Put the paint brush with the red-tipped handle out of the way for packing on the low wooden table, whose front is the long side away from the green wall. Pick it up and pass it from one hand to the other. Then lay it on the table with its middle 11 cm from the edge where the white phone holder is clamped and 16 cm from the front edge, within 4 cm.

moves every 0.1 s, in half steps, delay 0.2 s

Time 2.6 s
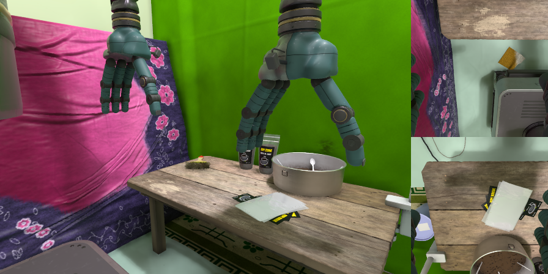C510 R547533383499600500426500568202t500381732i537616735m500616735r463616735e550346335 L440511448500600499574500432202t500620732i537383734m500383734r463383734e430315429

hold
R499500499e511506488 L500500500
Re521514476
Re530522465
Re535528458
R501502499e535530455
Re535532452
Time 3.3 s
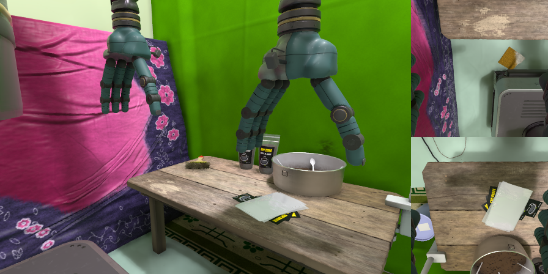C510 R547533383500600499426500567202t500381732i537616735m500616735r463616735e555349329 L440511449500600499574500432202t500620732i537383734m500383734r463383734e430315429

Re530530456
hold
hold
L499502499
hold
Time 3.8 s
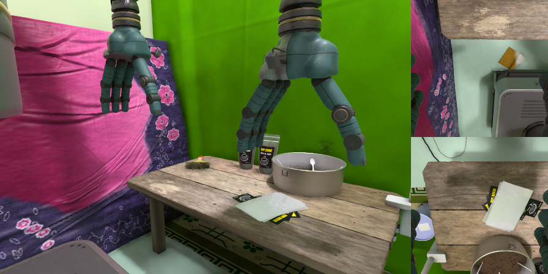C510 R547533383499600499426500568202t500381732i537616735m500616735r463616735e560354322 L440511449500600499574500432202t500620732i537383734m500383734r463383734e430315429

hold
hold
Li500497499r500497499
Li500483493r500483493
Li500472487r500472487
Li500463478r500463478
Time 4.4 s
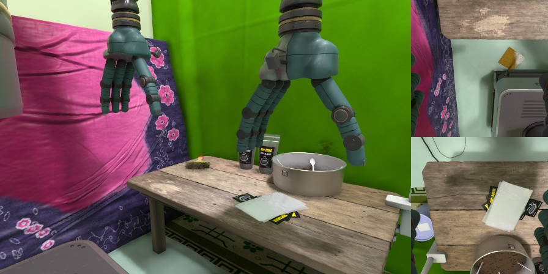C510 R547533383499600500426500568202t500381732i537616735m500616735r463616735e560354321 L440511449500600499574500432202t500620732i537372731m500383734r463372731e430315429

Li500474482r500474482
Li500481485r500481485
hold
Li500495496r500495496
Lt500499500m500501500
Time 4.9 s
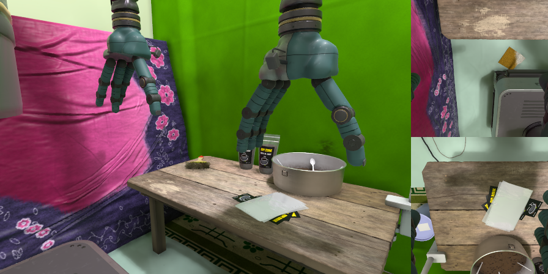C510 R547533383499600500426500568202t500381732i537616735m500616735r463616735e560354322 L440511449500600499574500432202t500620732i537337708m500383734r463337708e430315429

Rt500506500i500494500m500494500r500494500 L504500504500504500500t500494500m500506500
Rt500511500i500489500m500489500r500489500 L509500513499510501500t500489500m500512500
Rt500511500i500489500m500489500r500489500 L516502526499520501500t500489500m500512500
Rt500509499i500489499m500489499r500489499 L522502536497526503500t500491500m500511500
Rt500507500i500489500m500489500r500489500 L529504544498532504500t500493500m500511500
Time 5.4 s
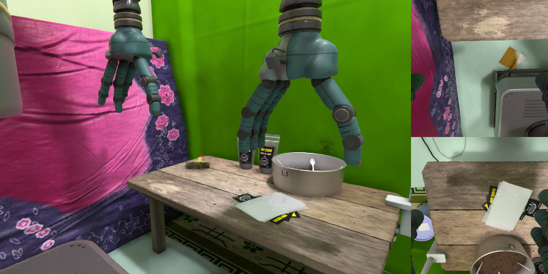C510 R547533383499600500426500568184t500392732i537604735m500604735r463604735e560354322 L442511452499600499567500426183t500608732i537336706m500397735r463336706e430316429

Rt500506500i500489500m500489500r500489500 L534504550498536504500t500494500m500511500
Rt500507500i500488500m500488500r500488500 L534506550497538506500t500494499m500511499
Rt500507500i500489500m500489500r500489500 L533506551498538507500t500493499m500511500
Rt500508500i500489500m500489500r500489500 L532508550500540506500t500492499m500512500
Rt500509499i500488500m500488500r500488500 L533508548501540504500t500491500m500513500
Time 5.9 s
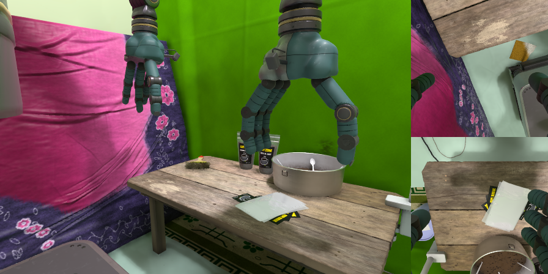C510 R547533383499600500426500568158t500402733i537587735m500587735r463587735e560354322 L449512463494600496542499409158t500599732i537336706m500413734r463336706e433323430

Rt500509499i500488500m500488500r500488500 L530510545501538504500t500491500m500512500
Rt500510499i500488500m500488500r500488500 L530512545501538504500t500491500m500505500
Rt500510500i500488500m500488500r500488500 L530514543503538506500t500491500m500505500
Rt500511500i500488500m500489500r500488500 L530514543503540506500t500490500m500503500
Rt500511500i500495500m500495500r500495500 L529514538503540506500t500490500
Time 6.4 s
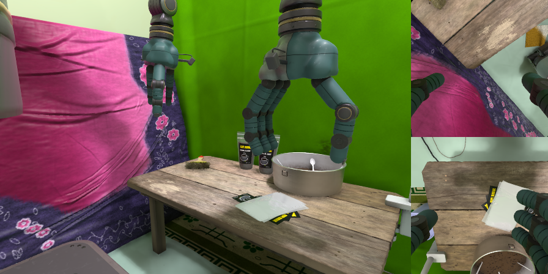C510 R547533383499600500426500568123t500416732i537567735m500567735r463567735e560354322 L458515476488599498505498400130t500585732i537336706m500427734r463336706e436332432

Rt500512500i500496500m500496500r500496500 L525514539504540504500t500499500
Rt500511500 L526518538504538504500t500493500i500504504m500515499r500504504
Rt500511500 L525518537504538504500t500499500i500501500m500501500r500501500
Rt500504500i500497500m500496500r500497500 L525520534504538504500t500495500i500500499m500497500
Rt500512499i500492499m500492499r500492499 L522520534507540505500t500500499m500494501r500498498
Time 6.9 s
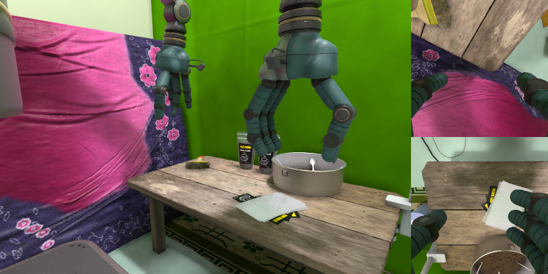C510 R547533383499600500426500568103t500431732i537562735m500562735r463562735e560354322 L464519486484599503473498404113t500578732i537337708m500436734r463337708e440342432

Rt500501500i500499500m500499500r500499500 L523522531507540505500t500496500i500494494m500497500r500494494e516534497
Rt500501500i500502500m500503500r500502500 L521524529507540505500i500493494r500494494
L520524531506538503500r500494494
Rm500502500 L520526528506538503500i500494494
L517526528507540502500i500498498r500494494
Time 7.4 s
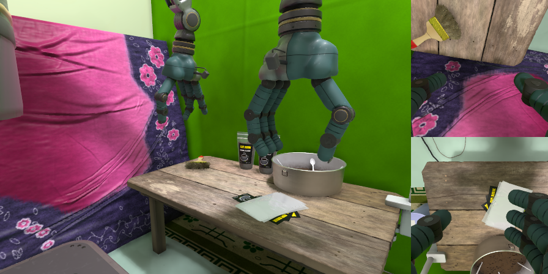C510 R547533383499600500426500568097t500436732i537560734m500561734r463560734e560354322 L470525495482598512439498421117t500574732i537337708m500429734r463342712e442351432

Ri500501500r500501500 L516528523507540502500i500498498r500494494
L516528523508540503500i500495495
L517530522508540503500i500495496r500494494
L516532521507540502500
L510532520508538500500i500498498
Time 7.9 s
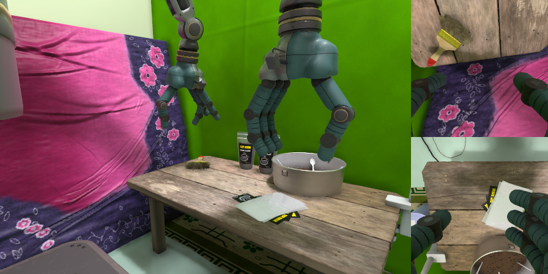C510 R547533383499600500426500568097t500436732i537561734m500561734r463561734e560354321 L474531501485597521417499445116t500574732i537338708m500429734r463342712e445359431

L509534519508538500500r500493494
L512536516508540500500r500493494
L510536518508540500500
L509536513507540499500
L506538513507540499500r500499499
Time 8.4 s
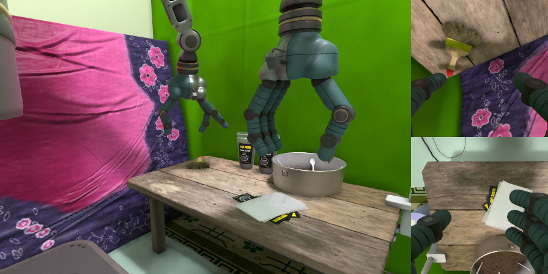C510 R547533383499600500426500568097t500436732i537561734m500561734r463561734e560354322 L478541507493595531402499480116t500574732i537335706m500429734r463336707e445366430

L505538512507538499500
L504538510507536499500
L502532509507532499500
L503528506506524497500r500498498
L503522503503518497500
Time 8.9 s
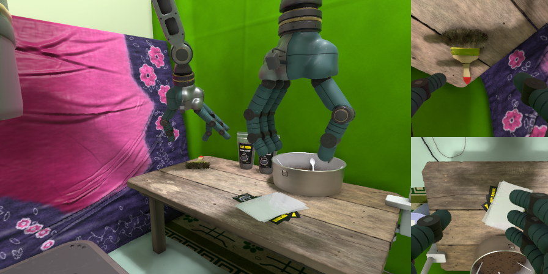C510 R547533383499600500426500568097t500436732i537561734m500561734r463561734e560354321 L479550510504593535401499512116t500574732i537336706m500429734r463338708e444373431

L503512503503510497500
L500504500501504499500r500497497
hold
hold
hold
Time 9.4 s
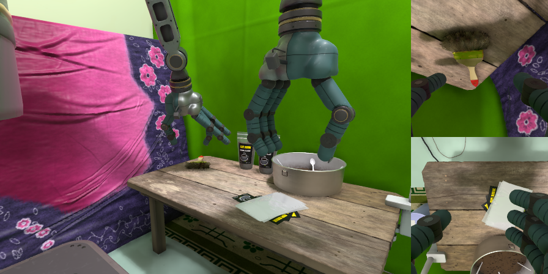C510 R547533383499600500426500568097t500436732i537561734m500561734r463561734e560354322 L480552511507593536402500519116t500574732i537336706m500429734r463339709e443376431

L507518502503500500500t500497500m500503500r500497497
L515536508t500491500m500509500
L524558508507500499500t500497500i500501501m500505500r500497497
L523564514511500498500t500486499i500506505m500521498r500501500
L526572508514500495500t500497500i500501500m500503500r500496496
L522572510516500497500t500496500i500499499m500501500
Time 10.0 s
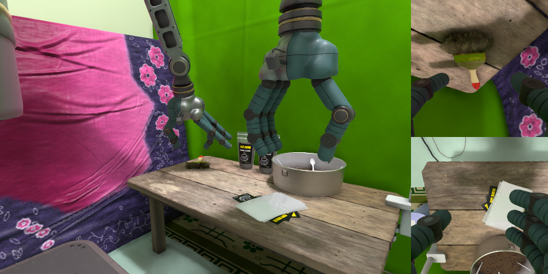C510 R547533383499600500426500568097t500436732i537561734m500561734r463561734e560354322 L483560512507592538402500519104t500569732i537336707m500436734r463340711e444389427

L518566505513500496500i500496497m500495501
L514554504r500496496
L506540503r500496496
L501528501r500496496
L501514501r500496496
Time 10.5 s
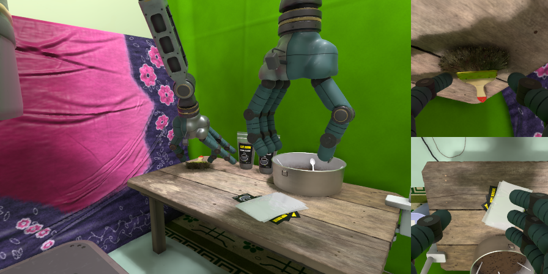C510 R547533383499600500426500568097t500436732i537561734m500561734r463561734e560354322 L487575514508589545402500518095t500564732i537335706m500440735r463343713e444409419

Lt500499500r500496496
Lm500498501r500492493
hold
hold
L496508498t500495500m500504500
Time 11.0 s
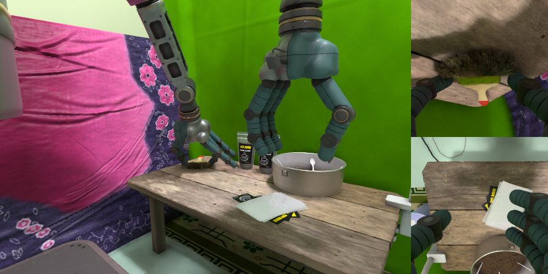C510 R547533383499600500426500568097t500436732i537561734m500561734r463561734e560354321 L488576515508588546402500518094t500563732i537336706m500441734r463341712e444411418

L496506498m500505500
hold
Lt500495500m500505500
Lt500495500m500505500
Lt500495500
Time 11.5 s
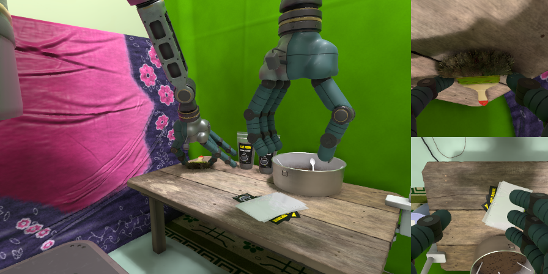C510 R547533383499600500426500568097t500436732i537561734m500561734r463561734e560354322 L488576515508588546402500518088t500561732i537336706m500444734r463339710e444411418

Lt500495500m500505500
Lt500495500
Lt500495500m500505500
Lt500495500
Lt500495500m500505500
L497506494t500495500
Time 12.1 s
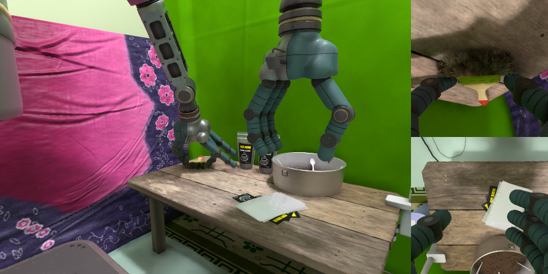C510 R547533383499600500426500568097t500436732i537561734m500561734r463561734e560354322 L487576515508588546402499518078t500556732i537336706m500450734r463339710e444411418

Lt500495500m500505500
Lt500494499m500504500
L499506496m500500501
Lt500495499i500502501m500507499r500498498
Lt500490498i500507506m500515497r500503503
Lt500485497i500510508m500522494r500508507
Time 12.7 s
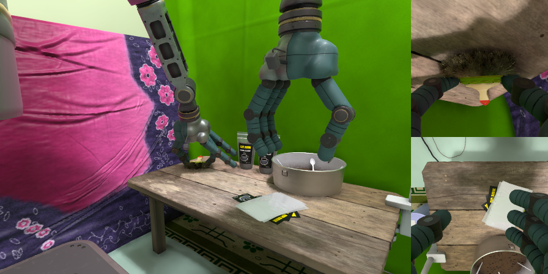C510 R547533383499600500426500568097t500436732i537561734m500561734r463561734e560354322 L487576515508588546402500518071t500553732i537337707m500453734r463339710e445411418

Li500510508m500521495r500511509
Rt500506500i500494500m500494500r500494500 L496498493t500484497i500510508m500521495r500511509
Rt500511500i500489500m500489500r500489500 L492486485i500510507r500509507
Rt500512500i500488500m500488500r500488500 L488468475i500511507r500507505
Rt500501500i500500501m500499500r500500501 L483452467500498500500t500485497i500511507
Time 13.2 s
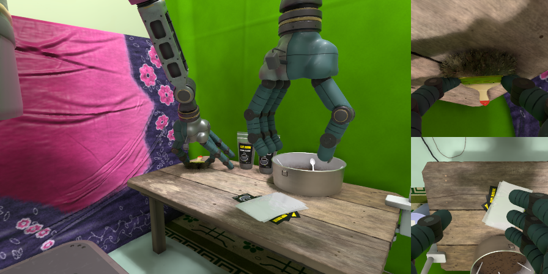C510 R547533383499600500426500568088t500440732i537556734m500556734r463556734e560354321 L487576514509588546402500518068t500552732i537351719m500455734r463353721e447408418

Rt500509498i500496499m500496499r500496499 L481444458499492501500i500511506r500503502
Rt500503500i500497500m500497500r500497500 L479444447498478504500i500511506
Rt500504500i500495500m500495500r500495500 L482446438498466504500i500510505
Rt500502500i500499500m500499500r500499500 L488456436497460506500i500509504
Rt500515497i500492499m500493499r500492499 L491468443497458506500i500507503
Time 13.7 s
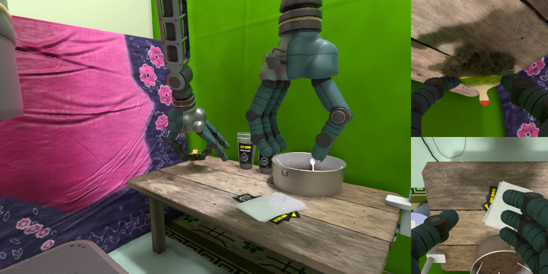C510 R547533383499600500426500568071t500449731i537548735m500548734r463548735e560354322 L482561503504588547400503503068t500552732i537370730m500455734r463358724e471391404

Rt500502500i500498500m500498500r500498500 L494478449496456504500e496450522
Rt500506500i500495500m500496500r500495500 L497482452494456503500e489458526
R500500500t500494502i500502501m500502501r500502501 L498480456496458501500e489464524
Rt500496501 L501482453496458501500e489472521
Ri500502500r500502500 L502482455496458501500e491478517
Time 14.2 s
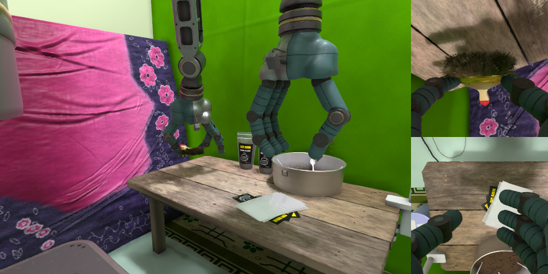C510 R547533383499600500426500568063t500454731i537544735m500545734r463544735e560354322 L481555491486589543406501467068t500552732i537375732m500455734r463358724e476380403

L504484453494458500500e491480514
L504486453494458500500
L505486452496458498500
L507488451496458498500
L507490451496460498500
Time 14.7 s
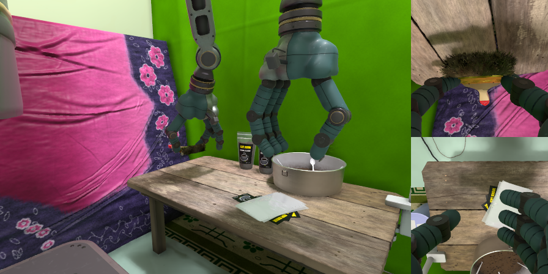C510 R547533383499600500426500568066t500452732i537546735m500546735r463546735e560354322 L481550479473590534424501435068t500552732i537375732m500455734r463358724e476376403

L505490452496460498500
L508492452496458498500
L511492452497458497500
R497502497 L512492451497458497500
R486500494 L512492451499460499500
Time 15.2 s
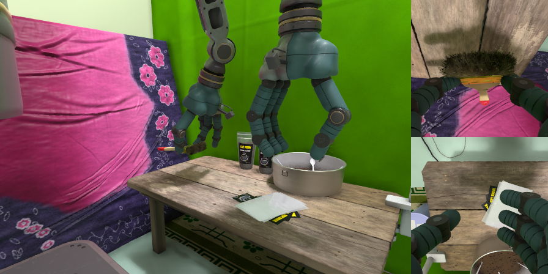C510 R547533383499600500426500568066t500452732i537546734m500546735r463546734e560354322 L483548467464591521452501412068t500552732i537375732m500455734r463358724e476374403

R474500489501500499500 L512492454497460500500
R461500487503498497500 L512496451496460498500
R450500483 L514496453497460497500
R440500484503498497500e479482530 L515498454499460496500
R431500484502498496500e477486531 L518496454500460497500
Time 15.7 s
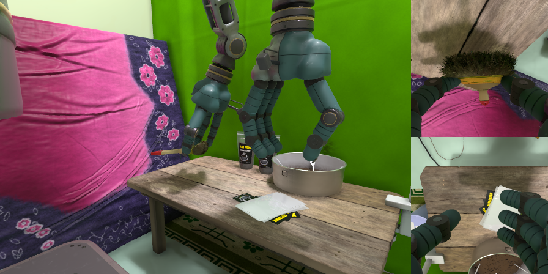C510 R540533380500600501426499567066t500452732i537546734m500546735r463546734e558350325 L486546456461592508482501402068t500552732i537375732m500455734r463358724e477375403

R426502486503496497500e476490533 L519498456499458499500
R424504491504496496500e476498533 L521498454497460497500
R425508495504498496500e482510527 L519500456497460497500
R422510500503498497500e486522521 L522500456499460496500
R426512508503496497500 L523500457500460497500
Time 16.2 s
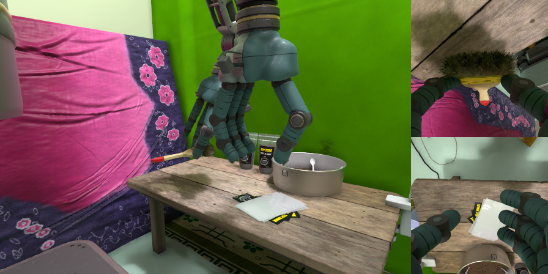C510 R521534378504600505424500565066t500452732i537546734m500546735r463546734e552349332 L492545443462592492522501402068t500552732i537375732m500455734r463358724e476376403

R426516513504496496500 L526502457500460497500
R429514526504496496500 L529498458500460497500
R433518534504496496500 L533500459500460497500
R443520541506496497500 L539502454500460497500
R453520543506496497500 L546504450500462497500
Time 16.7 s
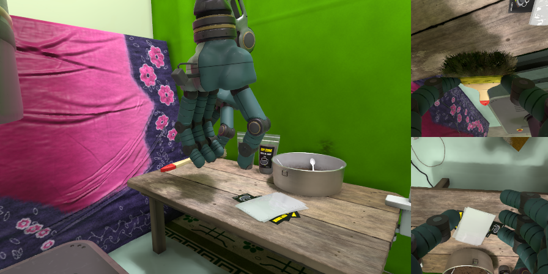C510 R505537383508599508423501563066t500452732i537546734m500546735r463546734e547357340 L499545433468593482552502415068t500552732i537375732m500455734r463358724e477376402

R461518541506498497500 L555504447499468496500
R470516538504498499500 L555504450499478499500
R479512527504498499500 L550504463499488499500
R489508521 L538502474500494497500
R492506510 L519502488
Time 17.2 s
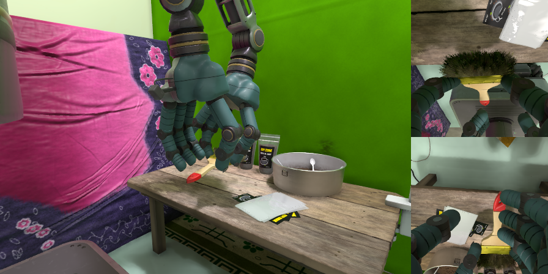C510 R496541393510599511421501562066t500452732i537546734m500546735r463546734e539363347 L512546421474593475571501430068t500552732i537375732m500455734r463358724e480378398

hold
hold
hold
R501502501m500499500
R507512510t500504500i500495500m500495500r500495500
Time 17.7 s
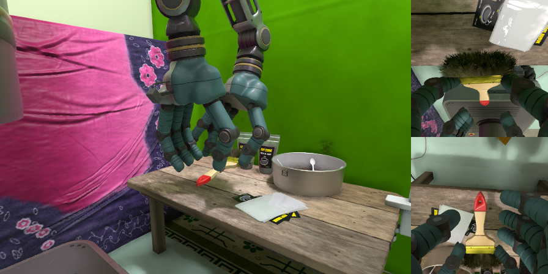C510 R495542394510599512421500561066t500452732i537546734m500546735r463546734e539364348 L514546419475594475572500431068t500552732i537375732m500455734r463358724e480378398

R513524520
R517538525t500504500i500495500m500495500r500495500
R516544526501500501500t500504500i500495500m500495500r500495500
R510540518t500504500i500495500m500495500r500495500
R507528510t500504500i500495500m500495500r500495500
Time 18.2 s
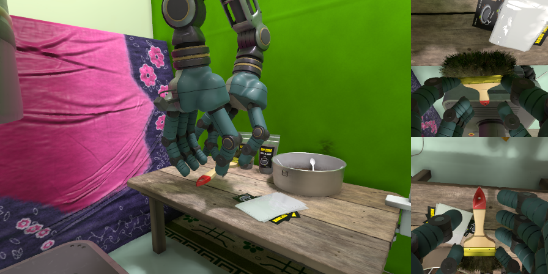C510 R498549399509599512421500562054t500457731i537539734m500539735r463539734e537369349 L514546419476594475572500431068t500552732i537375732m500455734r463358724e480378398

R501516501t500504500i500495500m500495500r500495500
Rt500504500i500495500m500495500r500495500
Rt500504500i500495500m500495500r500495500
Rt500504500i500495500m500495500r500495500
Rt500504500i500495500m500495500r500495500
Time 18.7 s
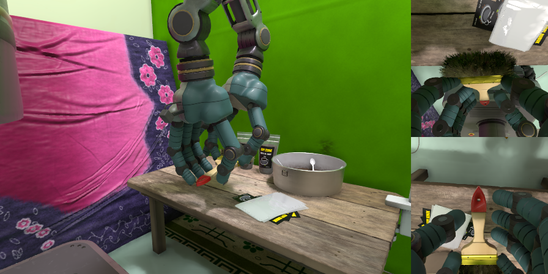C510 R499552400509599513421499562041t500463731i537531734m500531735r463531734e536373349 L515546419476594475572500431068t500552732i537375732m500455734r463358724e480378398

Rt500504500i500495500m500495500r500495500
Rt500504500i500495500m500495500r500495500
Rt500504500i500495500m500495500r500495500
Rt500504500i500495500m500495500r500495500
Rt500504500i500495500m500495500r500495500
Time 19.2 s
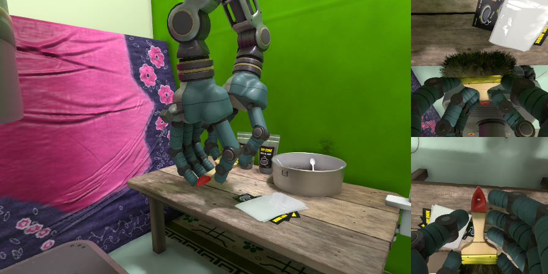C510 R499552400509599513421499562029t500468731i537524734m500524735r463524734e537373349 L514546419476594475572500431068t500552732i537375732m500455734r463358724e480378398

Rt500504501i500495500m500495500r500495500
Rt500500501i500495500m500500499r500501500
Rt500499500i500495500m500501499
Rt500505498i500499499m500496499r500496499
Rt500514495i500495497m500491498r500491497
Rt500521492i500491496m500488497r500488496
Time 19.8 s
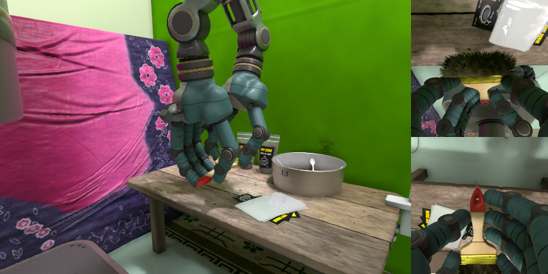C510 R499552400509599513421499562022t500471732i537519735m500521734r463521735e537373349 L515546419476594475572500431068t500552732i537375732m500455734r463358724e480378398

Rt500522492i500490496m500488496r500488496
Ri500490496
hold
Rt500520492 Lt500493499m500511498
Lt500501500m500501500
Lm500499500
Lt500501500m500499500
Lt500501500m500498500
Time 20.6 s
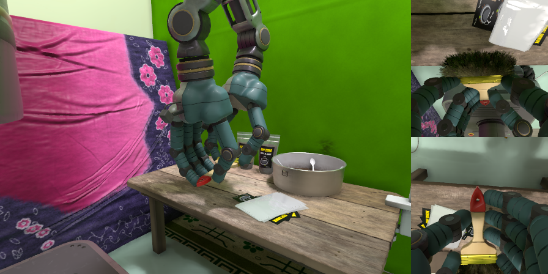C510 R499552400509599513421499561020t500473731i537518734m500520735r463521735e537373349 L515546419476594475572500431072t500554732i537375732m500454734r463358724e480378398

Lt500502500m500498500
Lt500509500i500484492m500490500r500491493
Lt500516500i500474485m500485500r500489492
Lt500512500i500474484r500487490
Lt500504500i500480486r500486489
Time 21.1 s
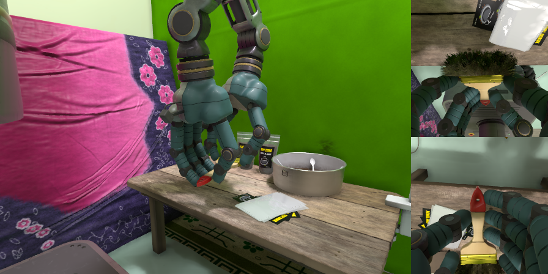C510 R499552400509599513421499562020t500473731i537518734m500520735r463520735e537373349 L514546419476594475572500431089t500562732i537361725m500444735r463351719e480378398

Li500486490r500489491
Li500490492r500493494
L500496500r500497497
L503486503
L505470509i500495495r500498498
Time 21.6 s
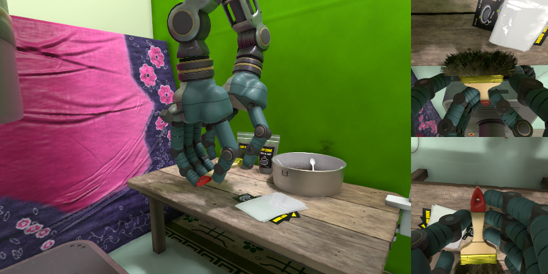C510 R499552400509599513421499562020t500473731i537518734m500520735r463520735e537373349 L514546419476594475572500431100t500566732i537339710m500438734r463338708e480378398

Rm500487495 L505454517r500495496
L497440527
L484430539r500498498
R506500497 L466430552
R519502494 L446438562
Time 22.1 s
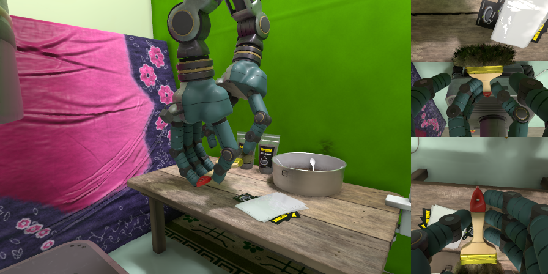C510 R499552400509599513421499562020t500473731i537518734m500520734r463520735e536373349 L514532426476594476572500431100t500566732i537340710m500438734r463336706e480367400

R535502488 L429452564
R549504483 L420464564
R563504478 L424476556
R575508473499500501500 L431486549
R588510469497502503500 L446494536
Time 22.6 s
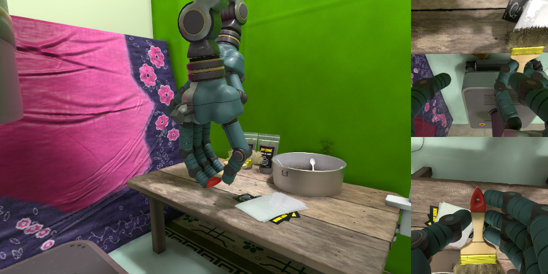C510 R508553397509599513421499562020t500473731i537518734m500520734r463520735e541371345 L498522440477594475572500431100t500566732i537340710m500438734r463336707e471354410

R601510465496504504500 L458498528
R608512464496504504500 L474500516500500503500
R611516462494504505500e529494466
R609522463491504505500e529510463 L497500500
R609524463491506505500e539530445
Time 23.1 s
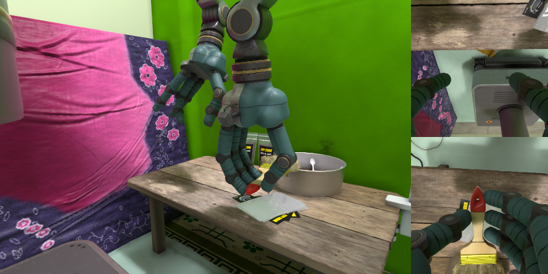C510 R533556388505599509423499563020t500473731i537518734m500520734r463520735e548369337 L489521447476594474572500431100t500566732i537340710m500438734r463336707e466352415

R602534464491506505500e546556429
R601540465491506505500
R586546473493506507500 L500498500
R568554476493506507500
R548554484
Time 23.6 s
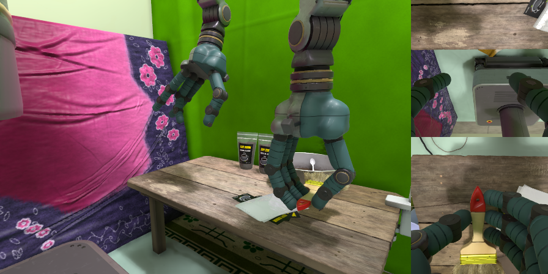C510 R558564380498600500426499567020t500473731i537518734m500520734r463520735e558383320 L489521446476594475572500431100t500566732i537340710m500438734r463336707e467352414

R529552490499502499500
R516544497
R506532500 L497502500
R501520501
hold
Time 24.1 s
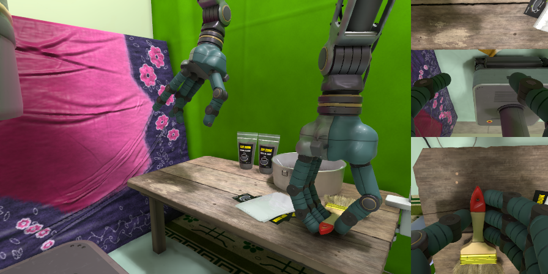C510 R566576377495600497427499569020t500473731i537518734m500520734r463520735e556399316 L489521446476594475572500431100t500566732i537340710m500438734r463336707e467352414

L500500500
R500506500
hold
Rt500515494i500493497m500490496r500492497
R499504499t500505498i500498499m500497499r500497499
Rt500499500i500501500m500501500r500501500
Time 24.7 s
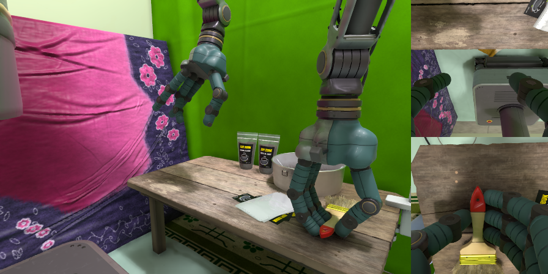C510 R566576378497600498427499569021t500471731i537519734m500521734r463520734e556398316 L489521447475594475572500431100t500566732i537340710m500438734r463336707e467352414

Rt500499500i500501500m500501500r500501500
R497500500t500499500i500502500m500502500r500502500
R497490500t500498500i500502500m500502500r500503500
R497478500t500494500i500507500m500507500r500508500
R497456500t500488500i500515500m500513500r500514500
R497440500t500484500i500518500m500517500r500517501e522446491
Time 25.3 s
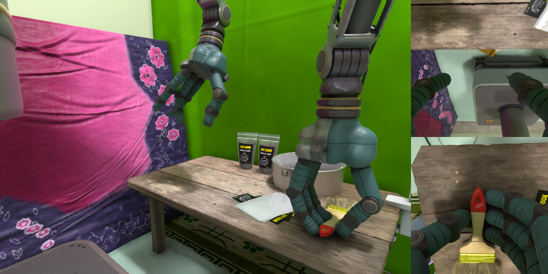C510 R566574377497600498427499569028t500468732i537523734m500525735r463524734e557396317 L489521447475594475572500431100t500566732i537340710m500438734r463336707e467352414

R496422498t500486500i500516500m500515500r500515501e525430491
R495414494t500493500e525422488
R493414493t500498500r500505500
R492426491
R492444494
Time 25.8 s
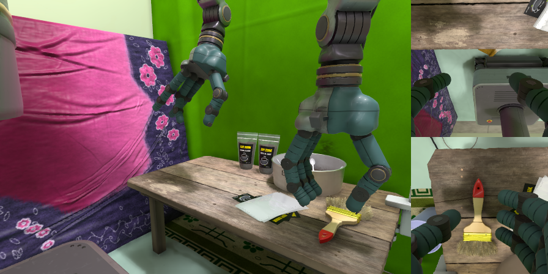C510 R565556377498600499427500569063t500453732i537543734m500543735r463543735e562376315 L489521447475594475572500431100t500566732i537340710m500438734r463336707e467352414

R494458497
R496478498
hold
hold
hold
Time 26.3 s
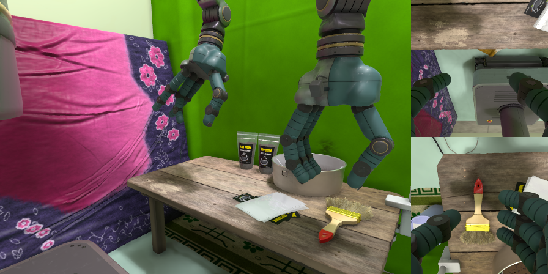C510 R564546376497600498427499569063t500453732i537544734m500544735r463544735e564368314 L489521447475594475572500431100t500566732i537340710m500438734r463336707e467352414

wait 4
R497502500
hold
hold
R499500499
hold
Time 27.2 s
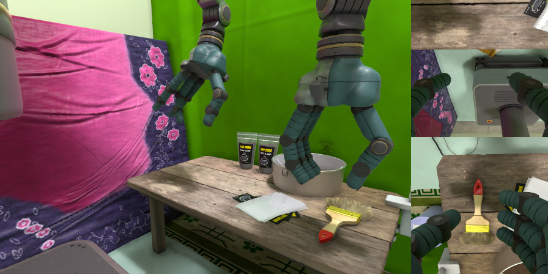C510 R564547376497600498427499569063t500453732i537544734m500544735r463544735e564368314 L489521447475594475572500431100t500566732i537340710m500438734r463336707e467352414

hold
hold
hold
hold
hold
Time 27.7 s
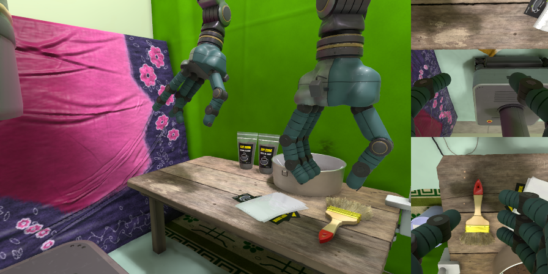C510 R564547376497600498427499569063t500453732i537544734m500544735r463544735e564368314 L489521447475594475572500431100t500566732i537340710m500438734r463336707e467352414

hold
hold
hold
hold
hold
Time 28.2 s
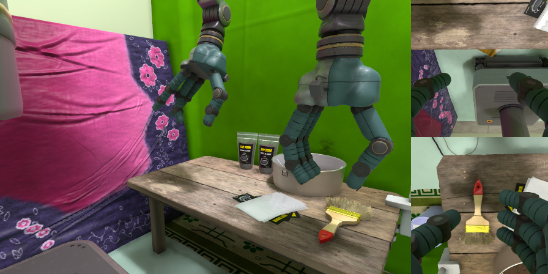C510 R564547376497600498427499569063t500453732i537544734m500544735r463544735e564368314 L489521447475594475572500431100t500566732i537340710m500438734r463336707e467352414

done
